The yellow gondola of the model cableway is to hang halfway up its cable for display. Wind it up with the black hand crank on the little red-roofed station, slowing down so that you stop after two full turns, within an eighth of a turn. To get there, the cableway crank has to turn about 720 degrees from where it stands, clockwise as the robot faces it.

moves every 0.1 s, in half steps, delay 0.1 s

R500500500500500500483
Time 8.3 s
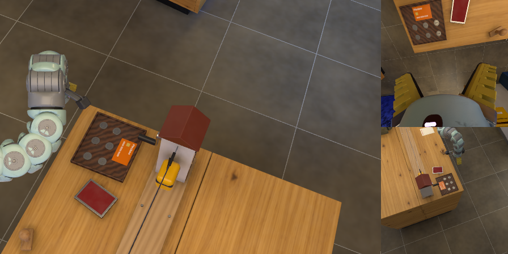C560 R452771408500600499467499406087e456724369

R511502504498500495500
R526508510495500485500
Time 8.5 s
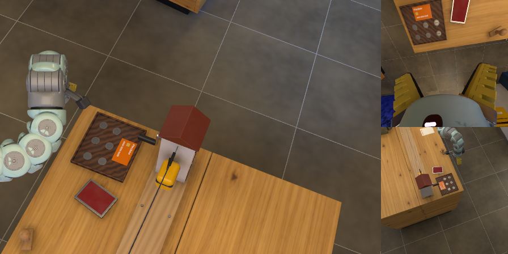C560 R453772408501600499467499406086e456724369

R543512518491500475500
R555516524490500467500
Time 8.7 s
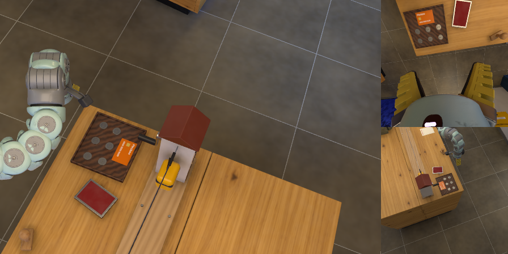C560 R457773409508600496467499406073e455724372

R561514527489500461500
R562508525487500457500
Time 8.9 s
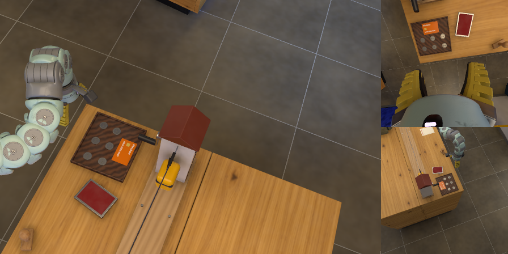C560 R463775412521597492466499406071e452725376

R558500522486500458500
R554496522486500458500
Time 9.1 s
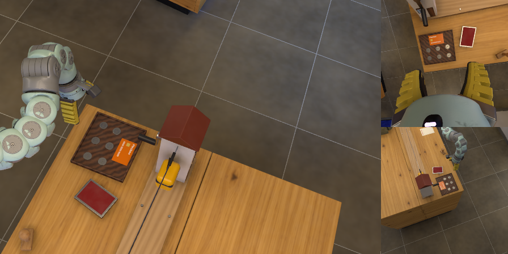C560 R469775414534593487466499406071e449727381

R551496521486500458500
R547494521487500457500
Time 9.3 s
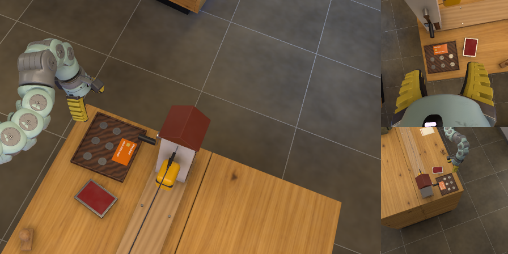C560 R474775416546587482466499406071e446728386

R543490518487500457500
R541488517487500457500
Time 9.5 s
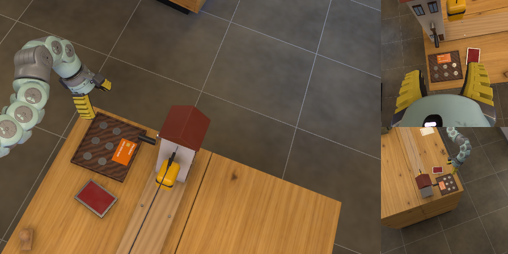C560 R479774418558579479466500406071e441730390

R537484514486500458500
R534480513486498458500
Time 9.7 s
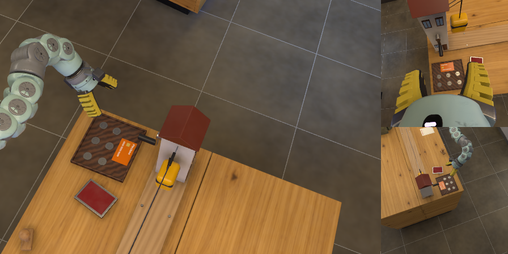C560 R483773419568569474465500406071e436732394

R529478511486498460500
R525478511490498463500
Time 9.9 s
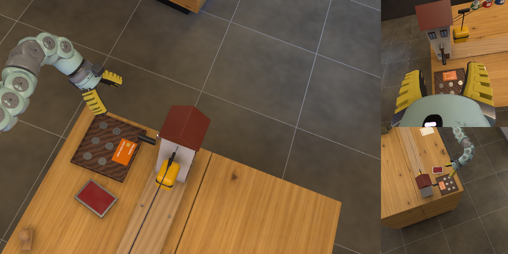C560 R486770420577558472466499406071e431734398

R517480508490498469500
R511484506494498476500e492530510
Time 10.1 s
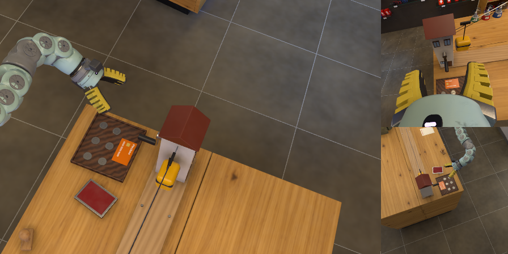C560 R488768421582548470466500406071e428736400

R506490504496500486500e500526500
R505494502499500494500
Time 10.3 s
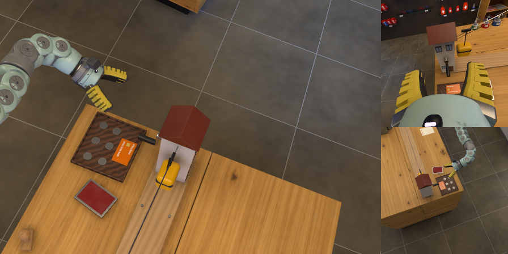C560 R489767421585543469466500406071e428739400

hold
hold
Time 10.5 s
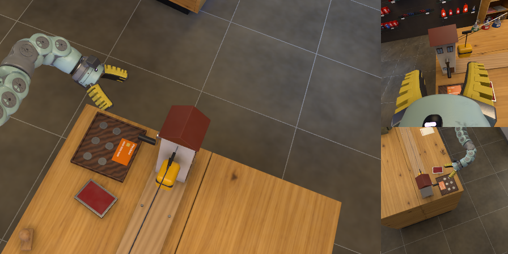C560 R489767421585542469466500406071e428740401

R498500501
hold
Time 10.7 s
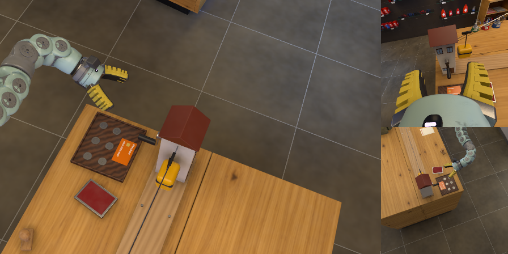C560 R489767421585542469466500406071e428740401

hold
R502504499
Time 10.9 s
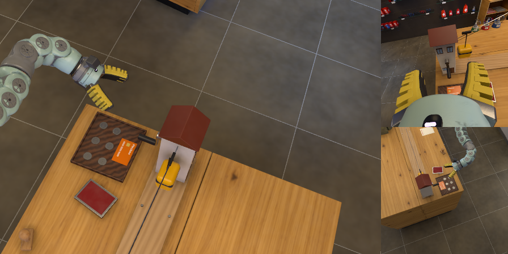C560 R489767421585542469466500406071e428740401

R502512499e500510500
R500524500e500524500
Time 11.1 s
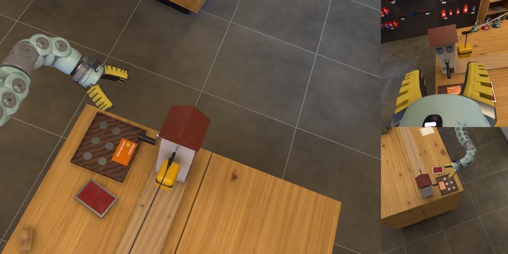C560 R489768421585542469466500406071e428740401

R498538501e500540500
R499548503e500550500
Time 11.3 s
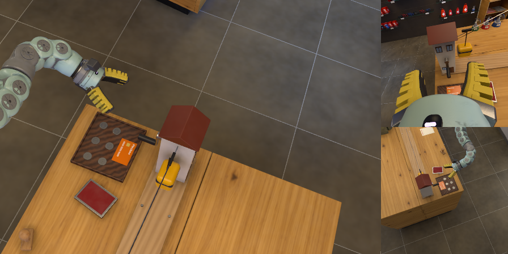C560 R489772421585542469466500406071e428744401

R498558501e498556501
R500564500e496556502
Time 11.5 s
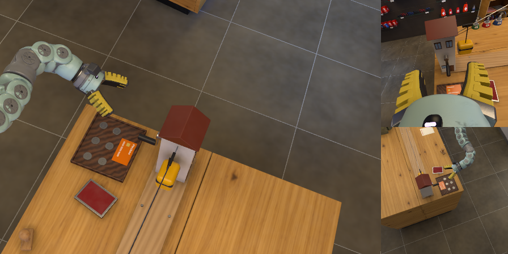C560 R489777421585542469466500406071e428750401

R500562500e496554502
R500546500e499544503
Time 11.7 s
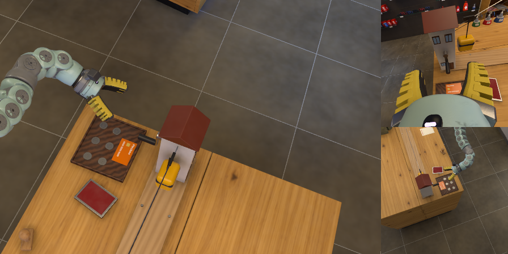C560 R489784421585542469466500406071e427755401

R500540500e499540498
R500542500e501544497
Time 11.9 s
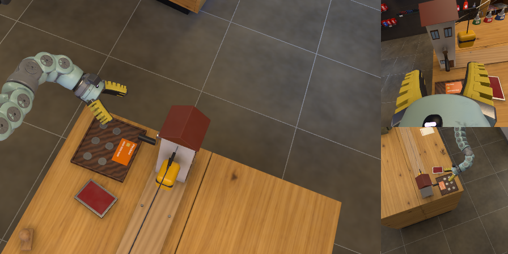C560 R489788421585542470466500406071e427759401

R500544500e501546497
R502542499e500542500
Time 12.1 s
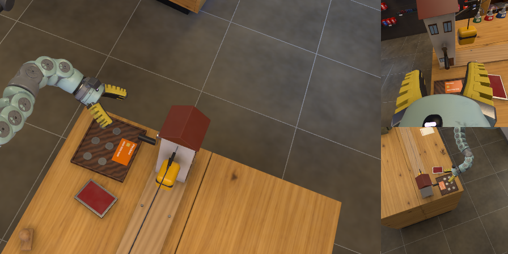C560 R489792421585542469466500406071e427764401

R500544500e500544500
R500548500e500548500
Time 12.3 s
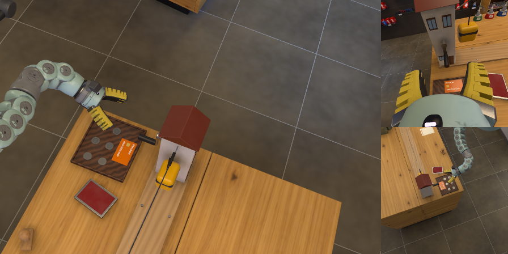C560 R489797422585542470466500406071e427768401

R502550499e502552499
R500550500e500550500
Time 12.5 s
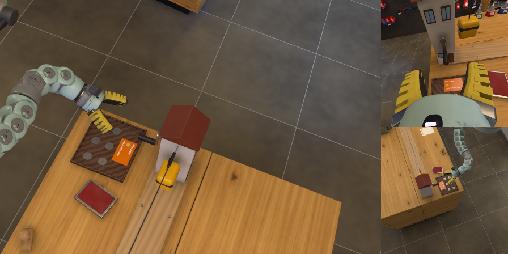C560 R489802421585542469466500406071e427773401

R499546498e501548497
R500544500e501548497
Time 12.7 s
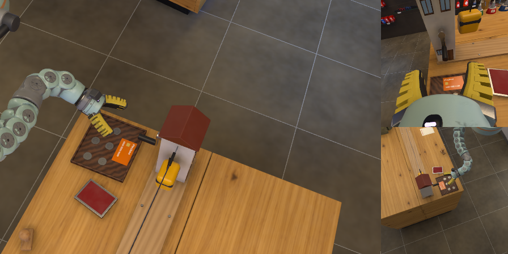C560 R489806421585542469466500406071e427778401

R500538500e504546498
R501526502e503532497
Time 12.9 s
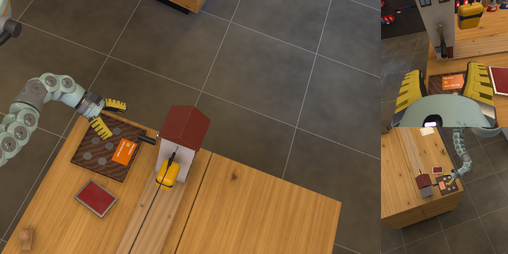C560 R489811421585542469466500406071e427783401

R501512502e503518501
Re501506502
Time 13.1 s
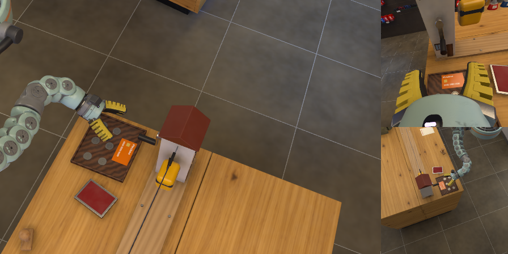C560 R489812421585542470466500406071e428785401

hold
hold
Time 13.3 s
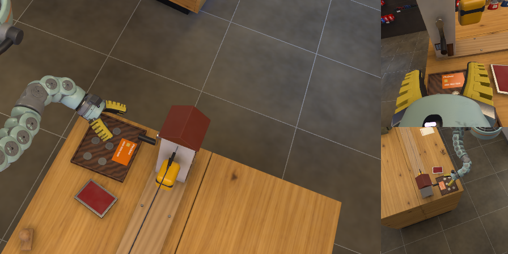C560 R489812422585542470466500406071e428785401

hold
hold
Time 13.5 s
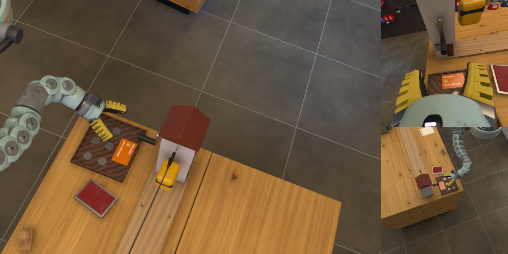C560 R489812421585542469466500406071e428785401

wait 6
R522508490500500500487
R548516480500500500477e527508492
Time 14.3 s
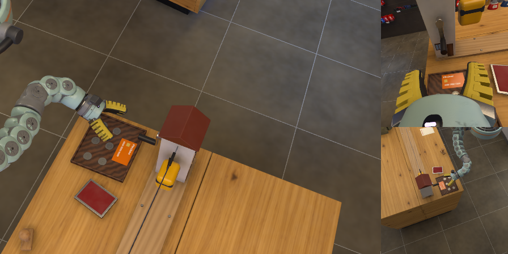C560 R489812421585542470466500406071e428785401

R573518472e542512490
R578516474500500500467e541506494
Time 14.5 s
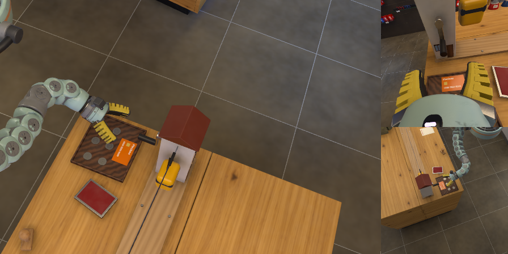C560 R495814419585542469466500406070e432786400

R574510475e537494499
R563506478502498499469e530488504
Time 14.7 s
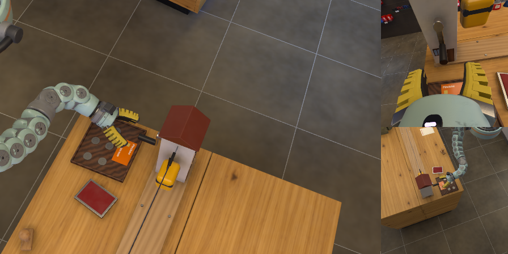C560 R503816416585542469466499406057e436785400

R547500483e522486501
R532500488e515488504
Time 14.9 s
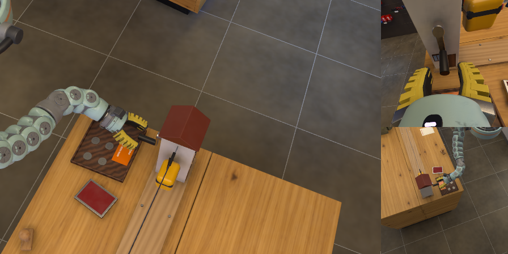C560 R509817414585542469466500406040e438784401

R516498497e507492501
Re504500500
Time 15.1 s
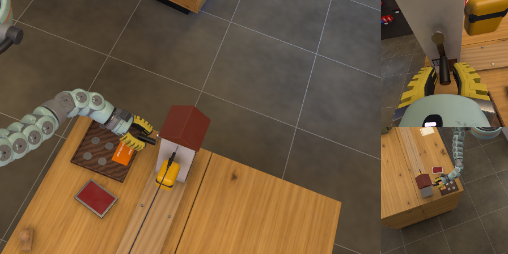C560 R511816413585542469466500406032e439783401

R501498502500500500500
R500500500500500500468
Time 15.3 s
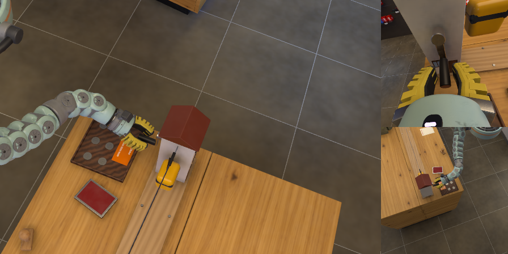C560 R512816413585542470466500406032e439783401

hold
hold
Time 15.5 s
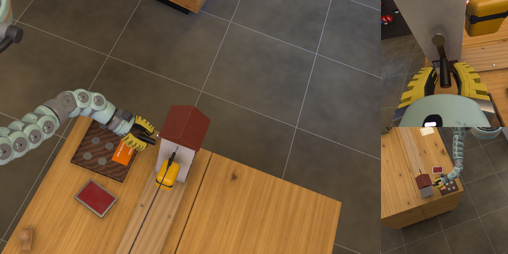C560 R512816413585542470466500406031e439783401

hold
hold
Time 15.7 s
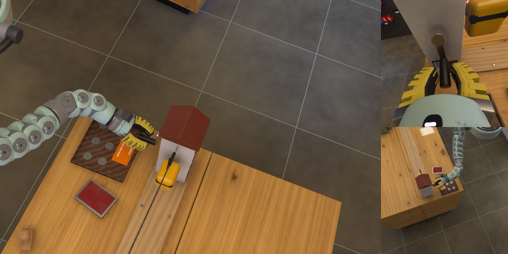C560 R512816413585542470466500406019e439783401

hold
hold
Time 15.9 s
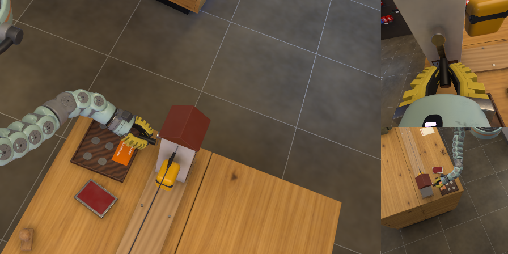C560 R511816413585542470466500406015e439783401

hold
hold
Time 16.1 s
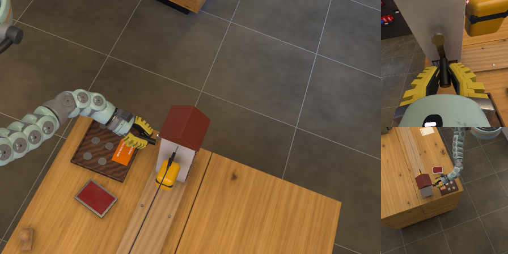C560 R511816413585542470466500406014e439783401

hold
hold
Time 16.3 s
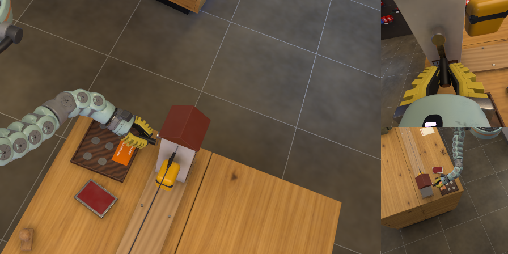C560 R511816413585542470466500406013e439783401

Re505506496
Re509514491
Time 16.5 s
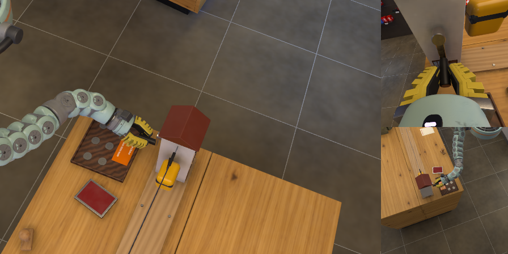C560 R511816413585542470466500406013e439784401

Re510518489
hold
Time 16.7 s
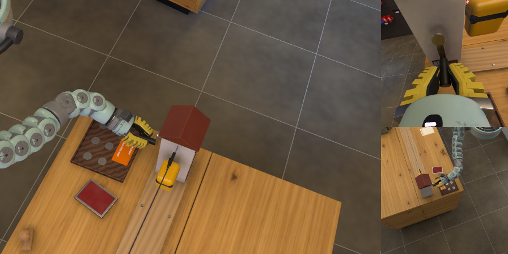C560 R511816413585542470466500406013e440785399

R504500498e507512492
Re508516494
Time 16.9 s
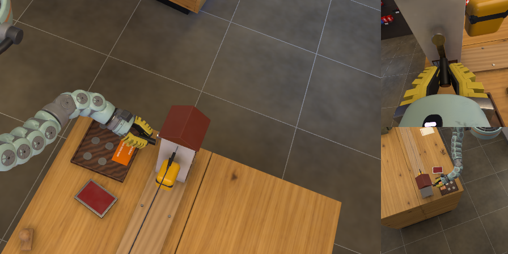C560 R511816413585542470467500406013e440786399

R505500498
hold
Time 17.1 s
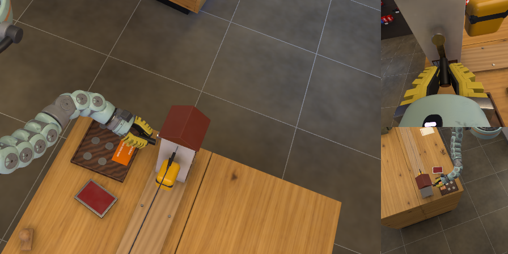C560 R511816413585542470466500406013e440788398

Re501508502
hold
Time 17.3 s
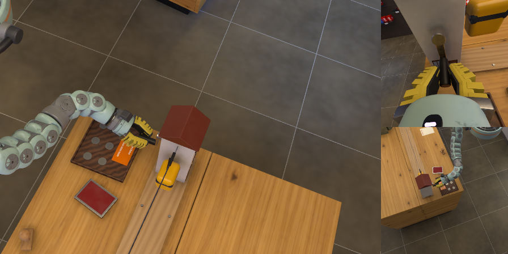C560 R511816413585542470467500406013e441788398

R504498500
R505498498
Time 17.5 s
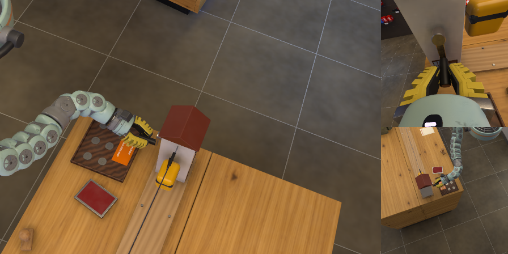C560 R511816413585543470466500406013e441789398

hold
hold
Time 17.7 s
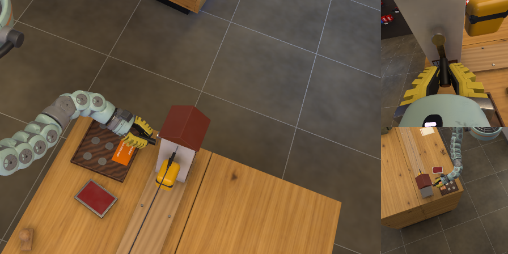C560 R511816413585543470467500406013e441788398

hold
R510496507
R514494516e505490526
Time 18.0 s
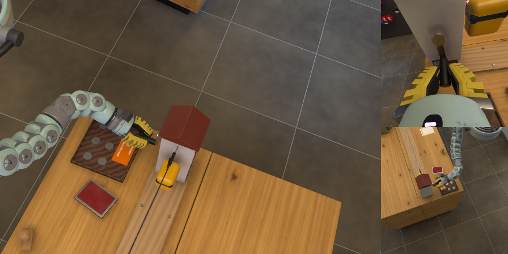C560 R511816413585543470466500406013e441788398

R518488531e509484535
R523480540e516472541
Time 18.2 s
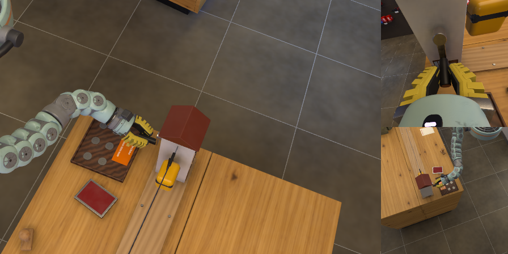C560 R511816415585543469465500406013e441787401

R524464548
R524450553
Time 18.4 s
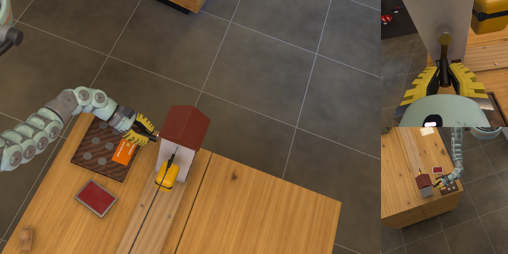C560 R512816417585543468465499406014e442784405

R522436545
R515432524
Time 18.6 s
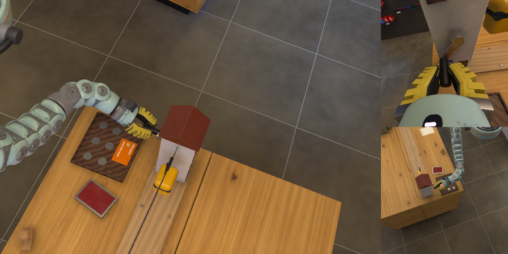C560 R514812423585543470467500406014e444779409

R510430507
R506432493499500498500
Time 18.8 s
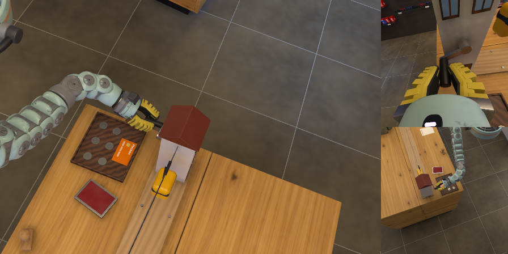C560 R515806425585543470466500406014e444777410

R499440478
R496446467
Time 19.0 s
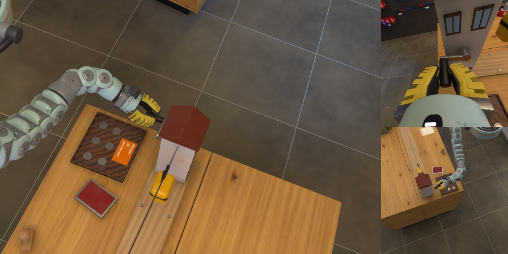C560 R515800424585543470466501406014e443777408

R491454456
R489466446
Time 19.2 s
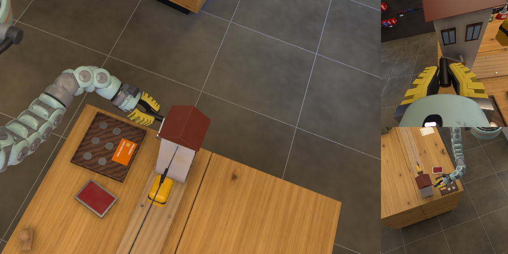C560 R514795421585543471467502406014e442779405

R486480440
R485496439
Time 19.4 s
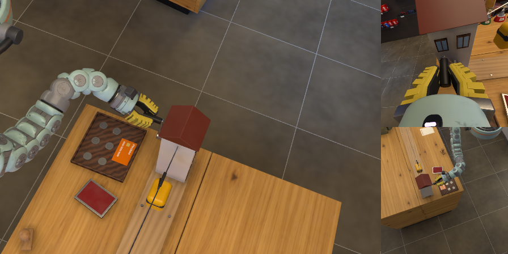C560 R512792416585543471467502406013e441782401

R485510439
R486526440
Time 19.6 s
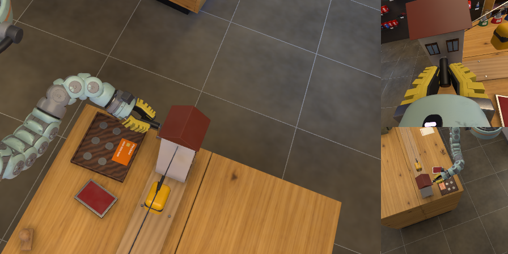C560 R510792412586542472468502405014e440785397

R490540449
R490554454
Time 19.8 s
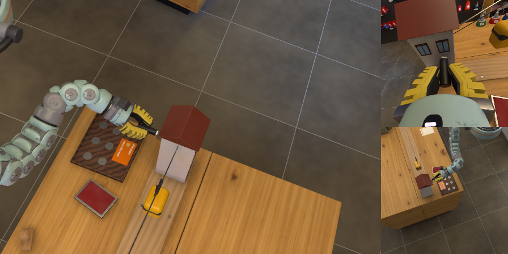C560 R509794407586542471467503406014e438788393

R495562469
R497570484
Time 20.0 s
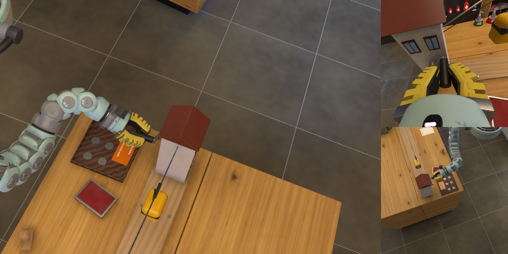C560 R508798403586541470466502406014e437791389

R503572501
R508566518
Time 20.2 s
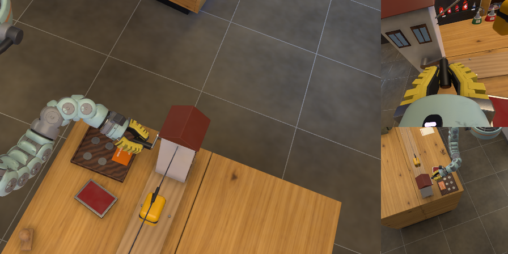C560 R507804402586541469466501406015e436794388

R513554534
R516544545
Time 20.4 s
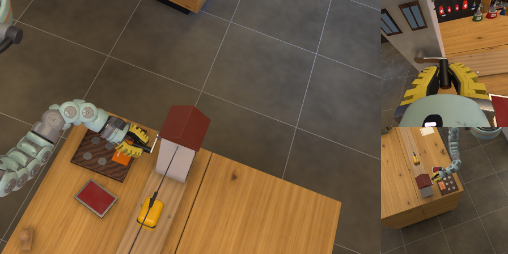C560 R508811403586540469466501406015e437795390

R518528555
R519516562
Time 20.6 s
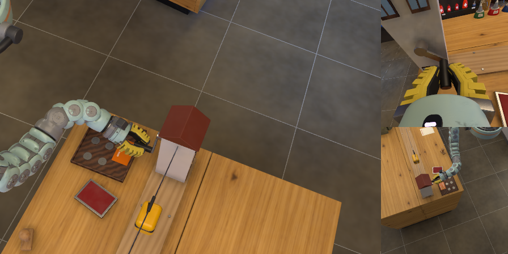C560 R510815407586541469465501406014e439793394

R522498564
R521484565
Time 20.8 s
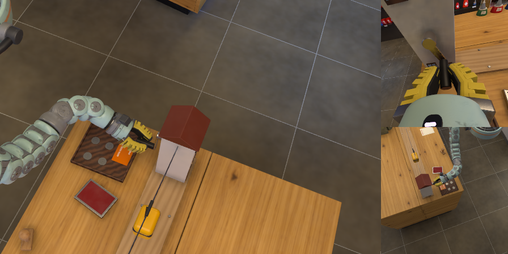C560 R511817412586541468465500406014e441790400

R521468561
R516454550
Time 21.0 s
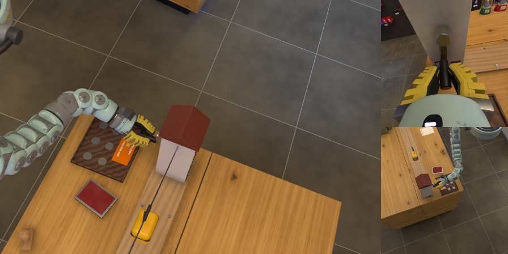C560 R513816417585542469466500406015e443784405

R514444542
R511434528
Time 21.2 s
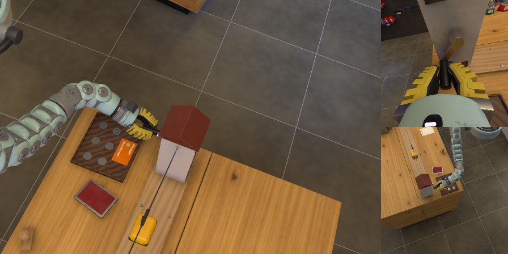C560 R515812422585542470467501406014e444780409

R505434511
R501436497
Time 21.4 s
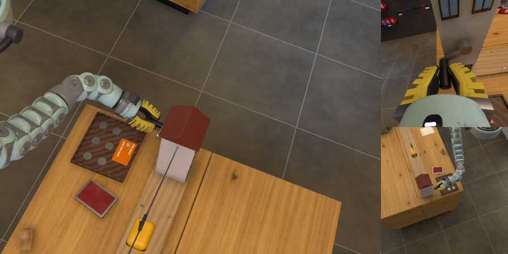C560 R516806425585542470466501406014e444777410

R496440482
R492446473
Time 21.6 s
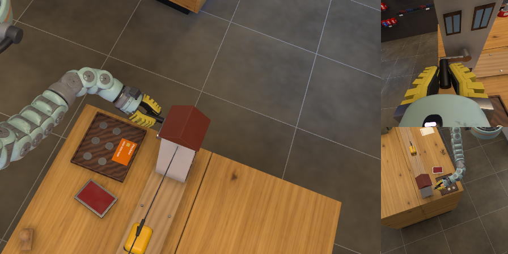C560 R515800424585543470466501406014e444777408

R489456461
R487466451
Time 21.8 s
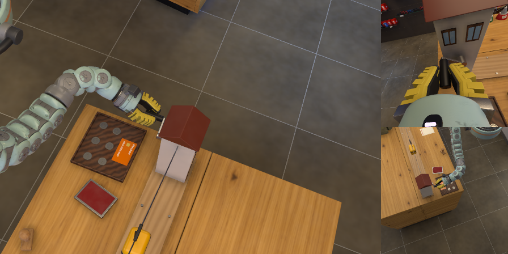C560 R514795421585543471467502406013e443779405

R483478444
R484492441
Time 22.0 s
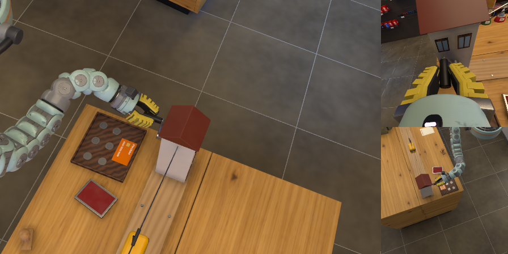C560 R512792417585543471467502406013e441781402

R484508441
R485522443
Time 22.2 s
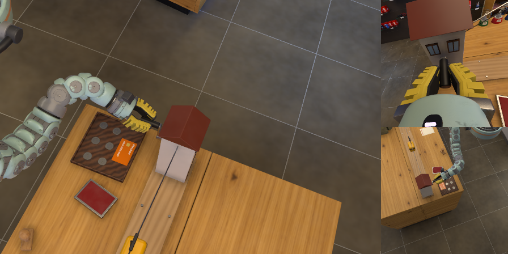C560 R511792412586543471467502405014e440784398

R488536448
R488550453
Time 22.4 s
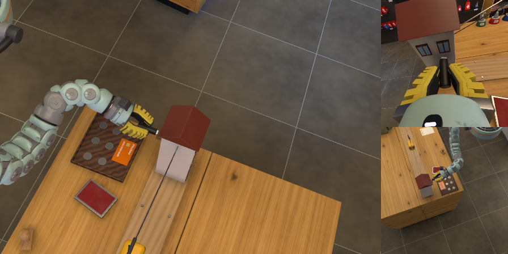C560 R509794407587541472468503405014e438788394

R491560467
R495568480
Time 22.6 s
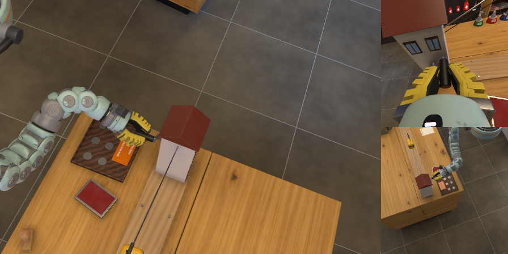C560 R508797404587540470467503406014e437791390

R499576494
R505566511
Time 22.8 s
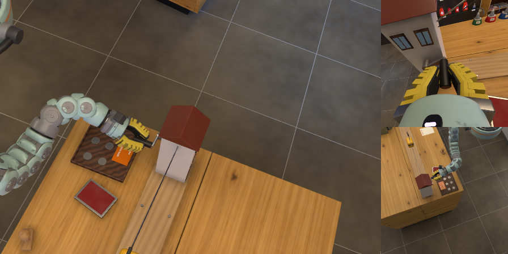C560 R507803402586541470466502406014e436794389

R509554525
R510542533
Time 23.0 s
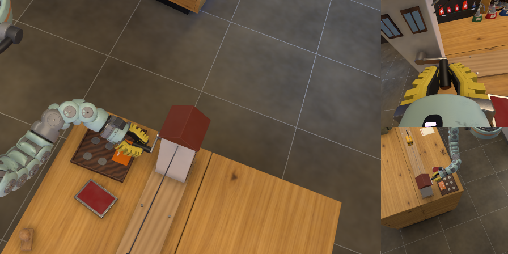C560 R508809402586540469466501406014e436795389

R512534536
R513524538
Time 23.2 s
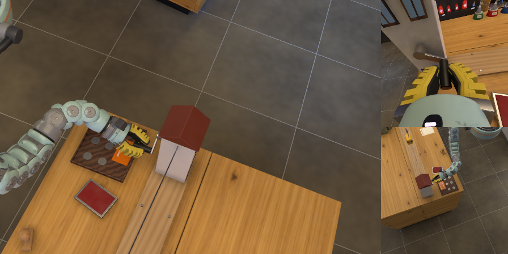C560 R509813405586541469465501406014e437794392

R511516539
R510510537
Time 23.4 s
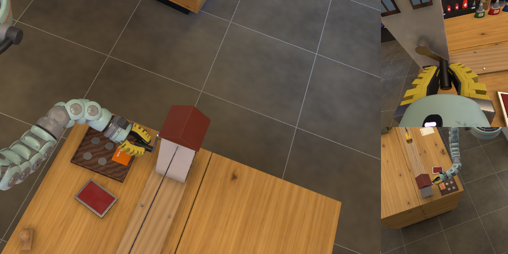C560 R510815407586541469465501406014e438793394

R510504531
R508500527
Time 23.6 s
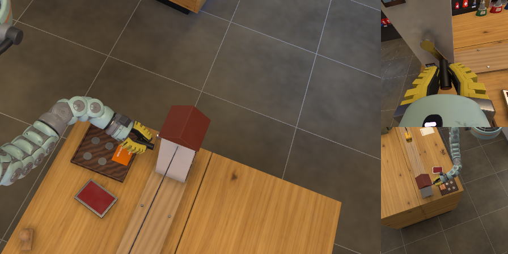C560 R511817410585542468465500406014e439792397

R507498525
R505496522
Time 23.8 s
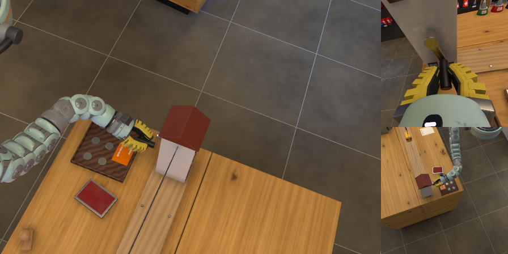C560 R511817411585542469465500406014e440791398

R503496516
hold
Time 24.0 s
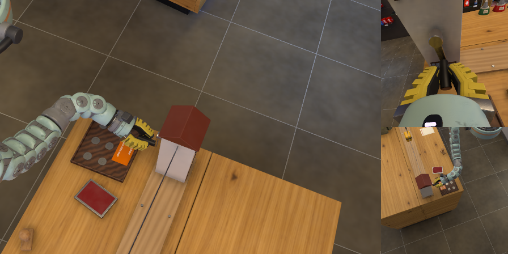C560 R512817412585542469466500406014e440790398

hold
R502496510500500500527
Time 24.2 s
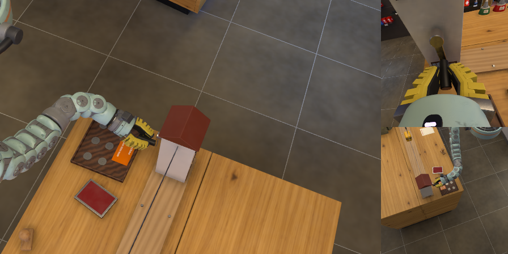C560 R512817412585542469466500406013e440790398

hold
hold
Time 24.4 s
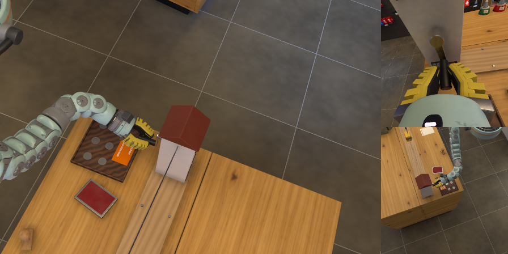C560 R512817413586542469466500406015e440790399

hold
hold
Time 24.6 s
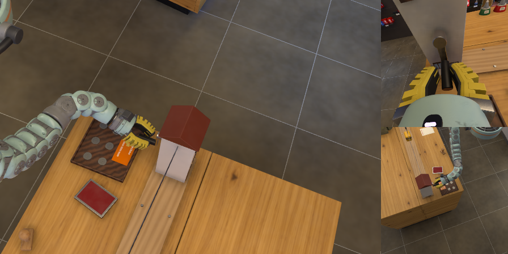C560 R512816414586542469466501406030e440790399

hold
R498502501
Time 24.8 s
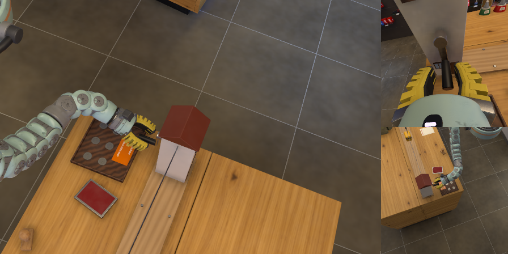C560 R512816414585542469466500406038e440790399

hold
R488502503501500502508
R469500510
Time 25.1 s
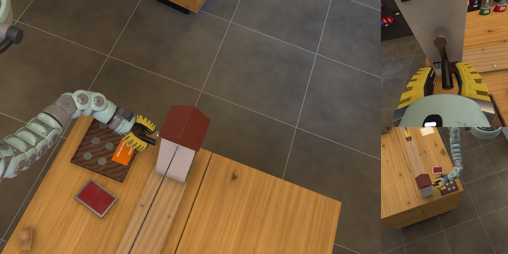C560 R512816414585542469466500406038e440790399

R444496521500498500518
R419490530
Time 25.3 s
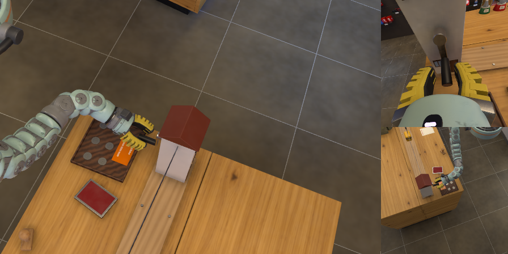C560 R508816415585543470466501406043e436791400

R405482532498500501516
R401474534
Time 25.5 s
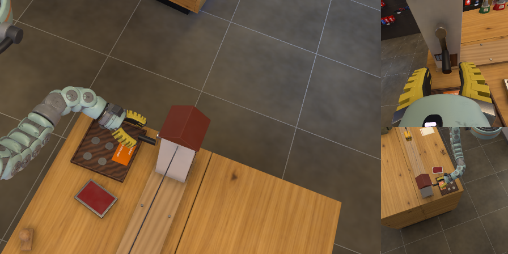C560 R499815418586542470467500406060e429791401

R416470529
R440474523
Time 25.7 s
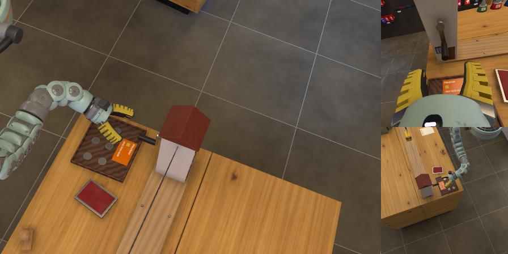C560 R490812421585543471467500405065e423791402

R466482511
R487488506
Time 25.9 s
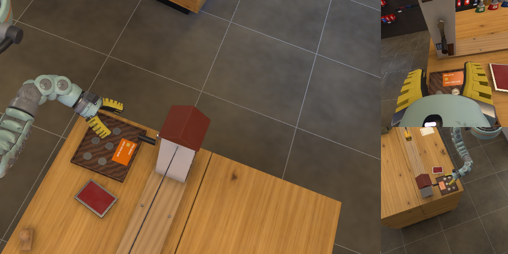C560 R484810423585543470467500406065e420790404

hold
hold
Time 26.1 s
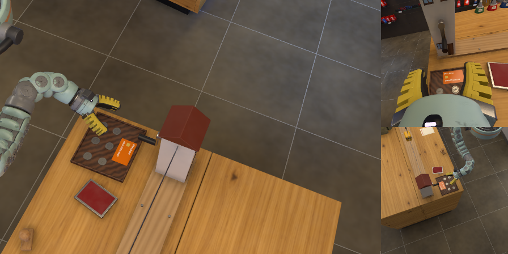C560 R483809424585543470467500406065e420790404

hold
hold
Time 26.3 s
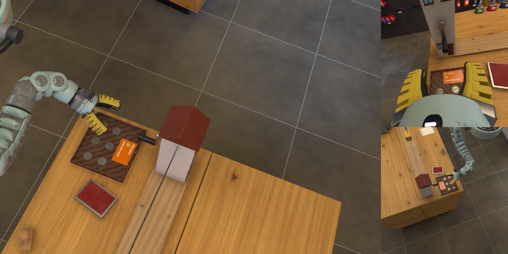C560 R484809424585542470467500406065e420790404

hold
hold
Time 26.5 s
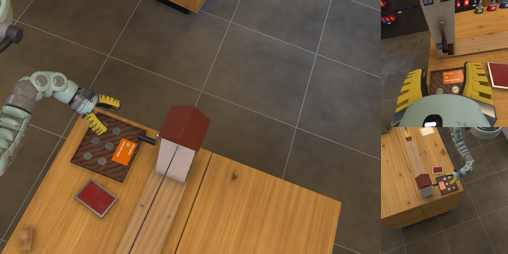C560 R484809424585542470467500406065e420790404

hold
hold
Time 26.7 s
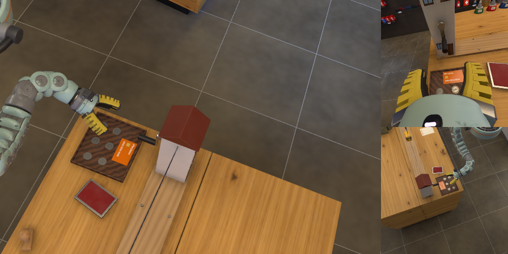C560 R484809424585542470467500406065e420790404

hold
hold
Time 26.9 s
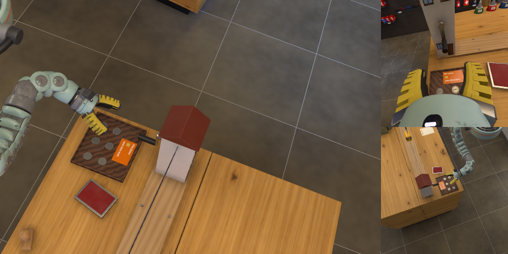C560 R484809424585542470467500406065e420790404

done
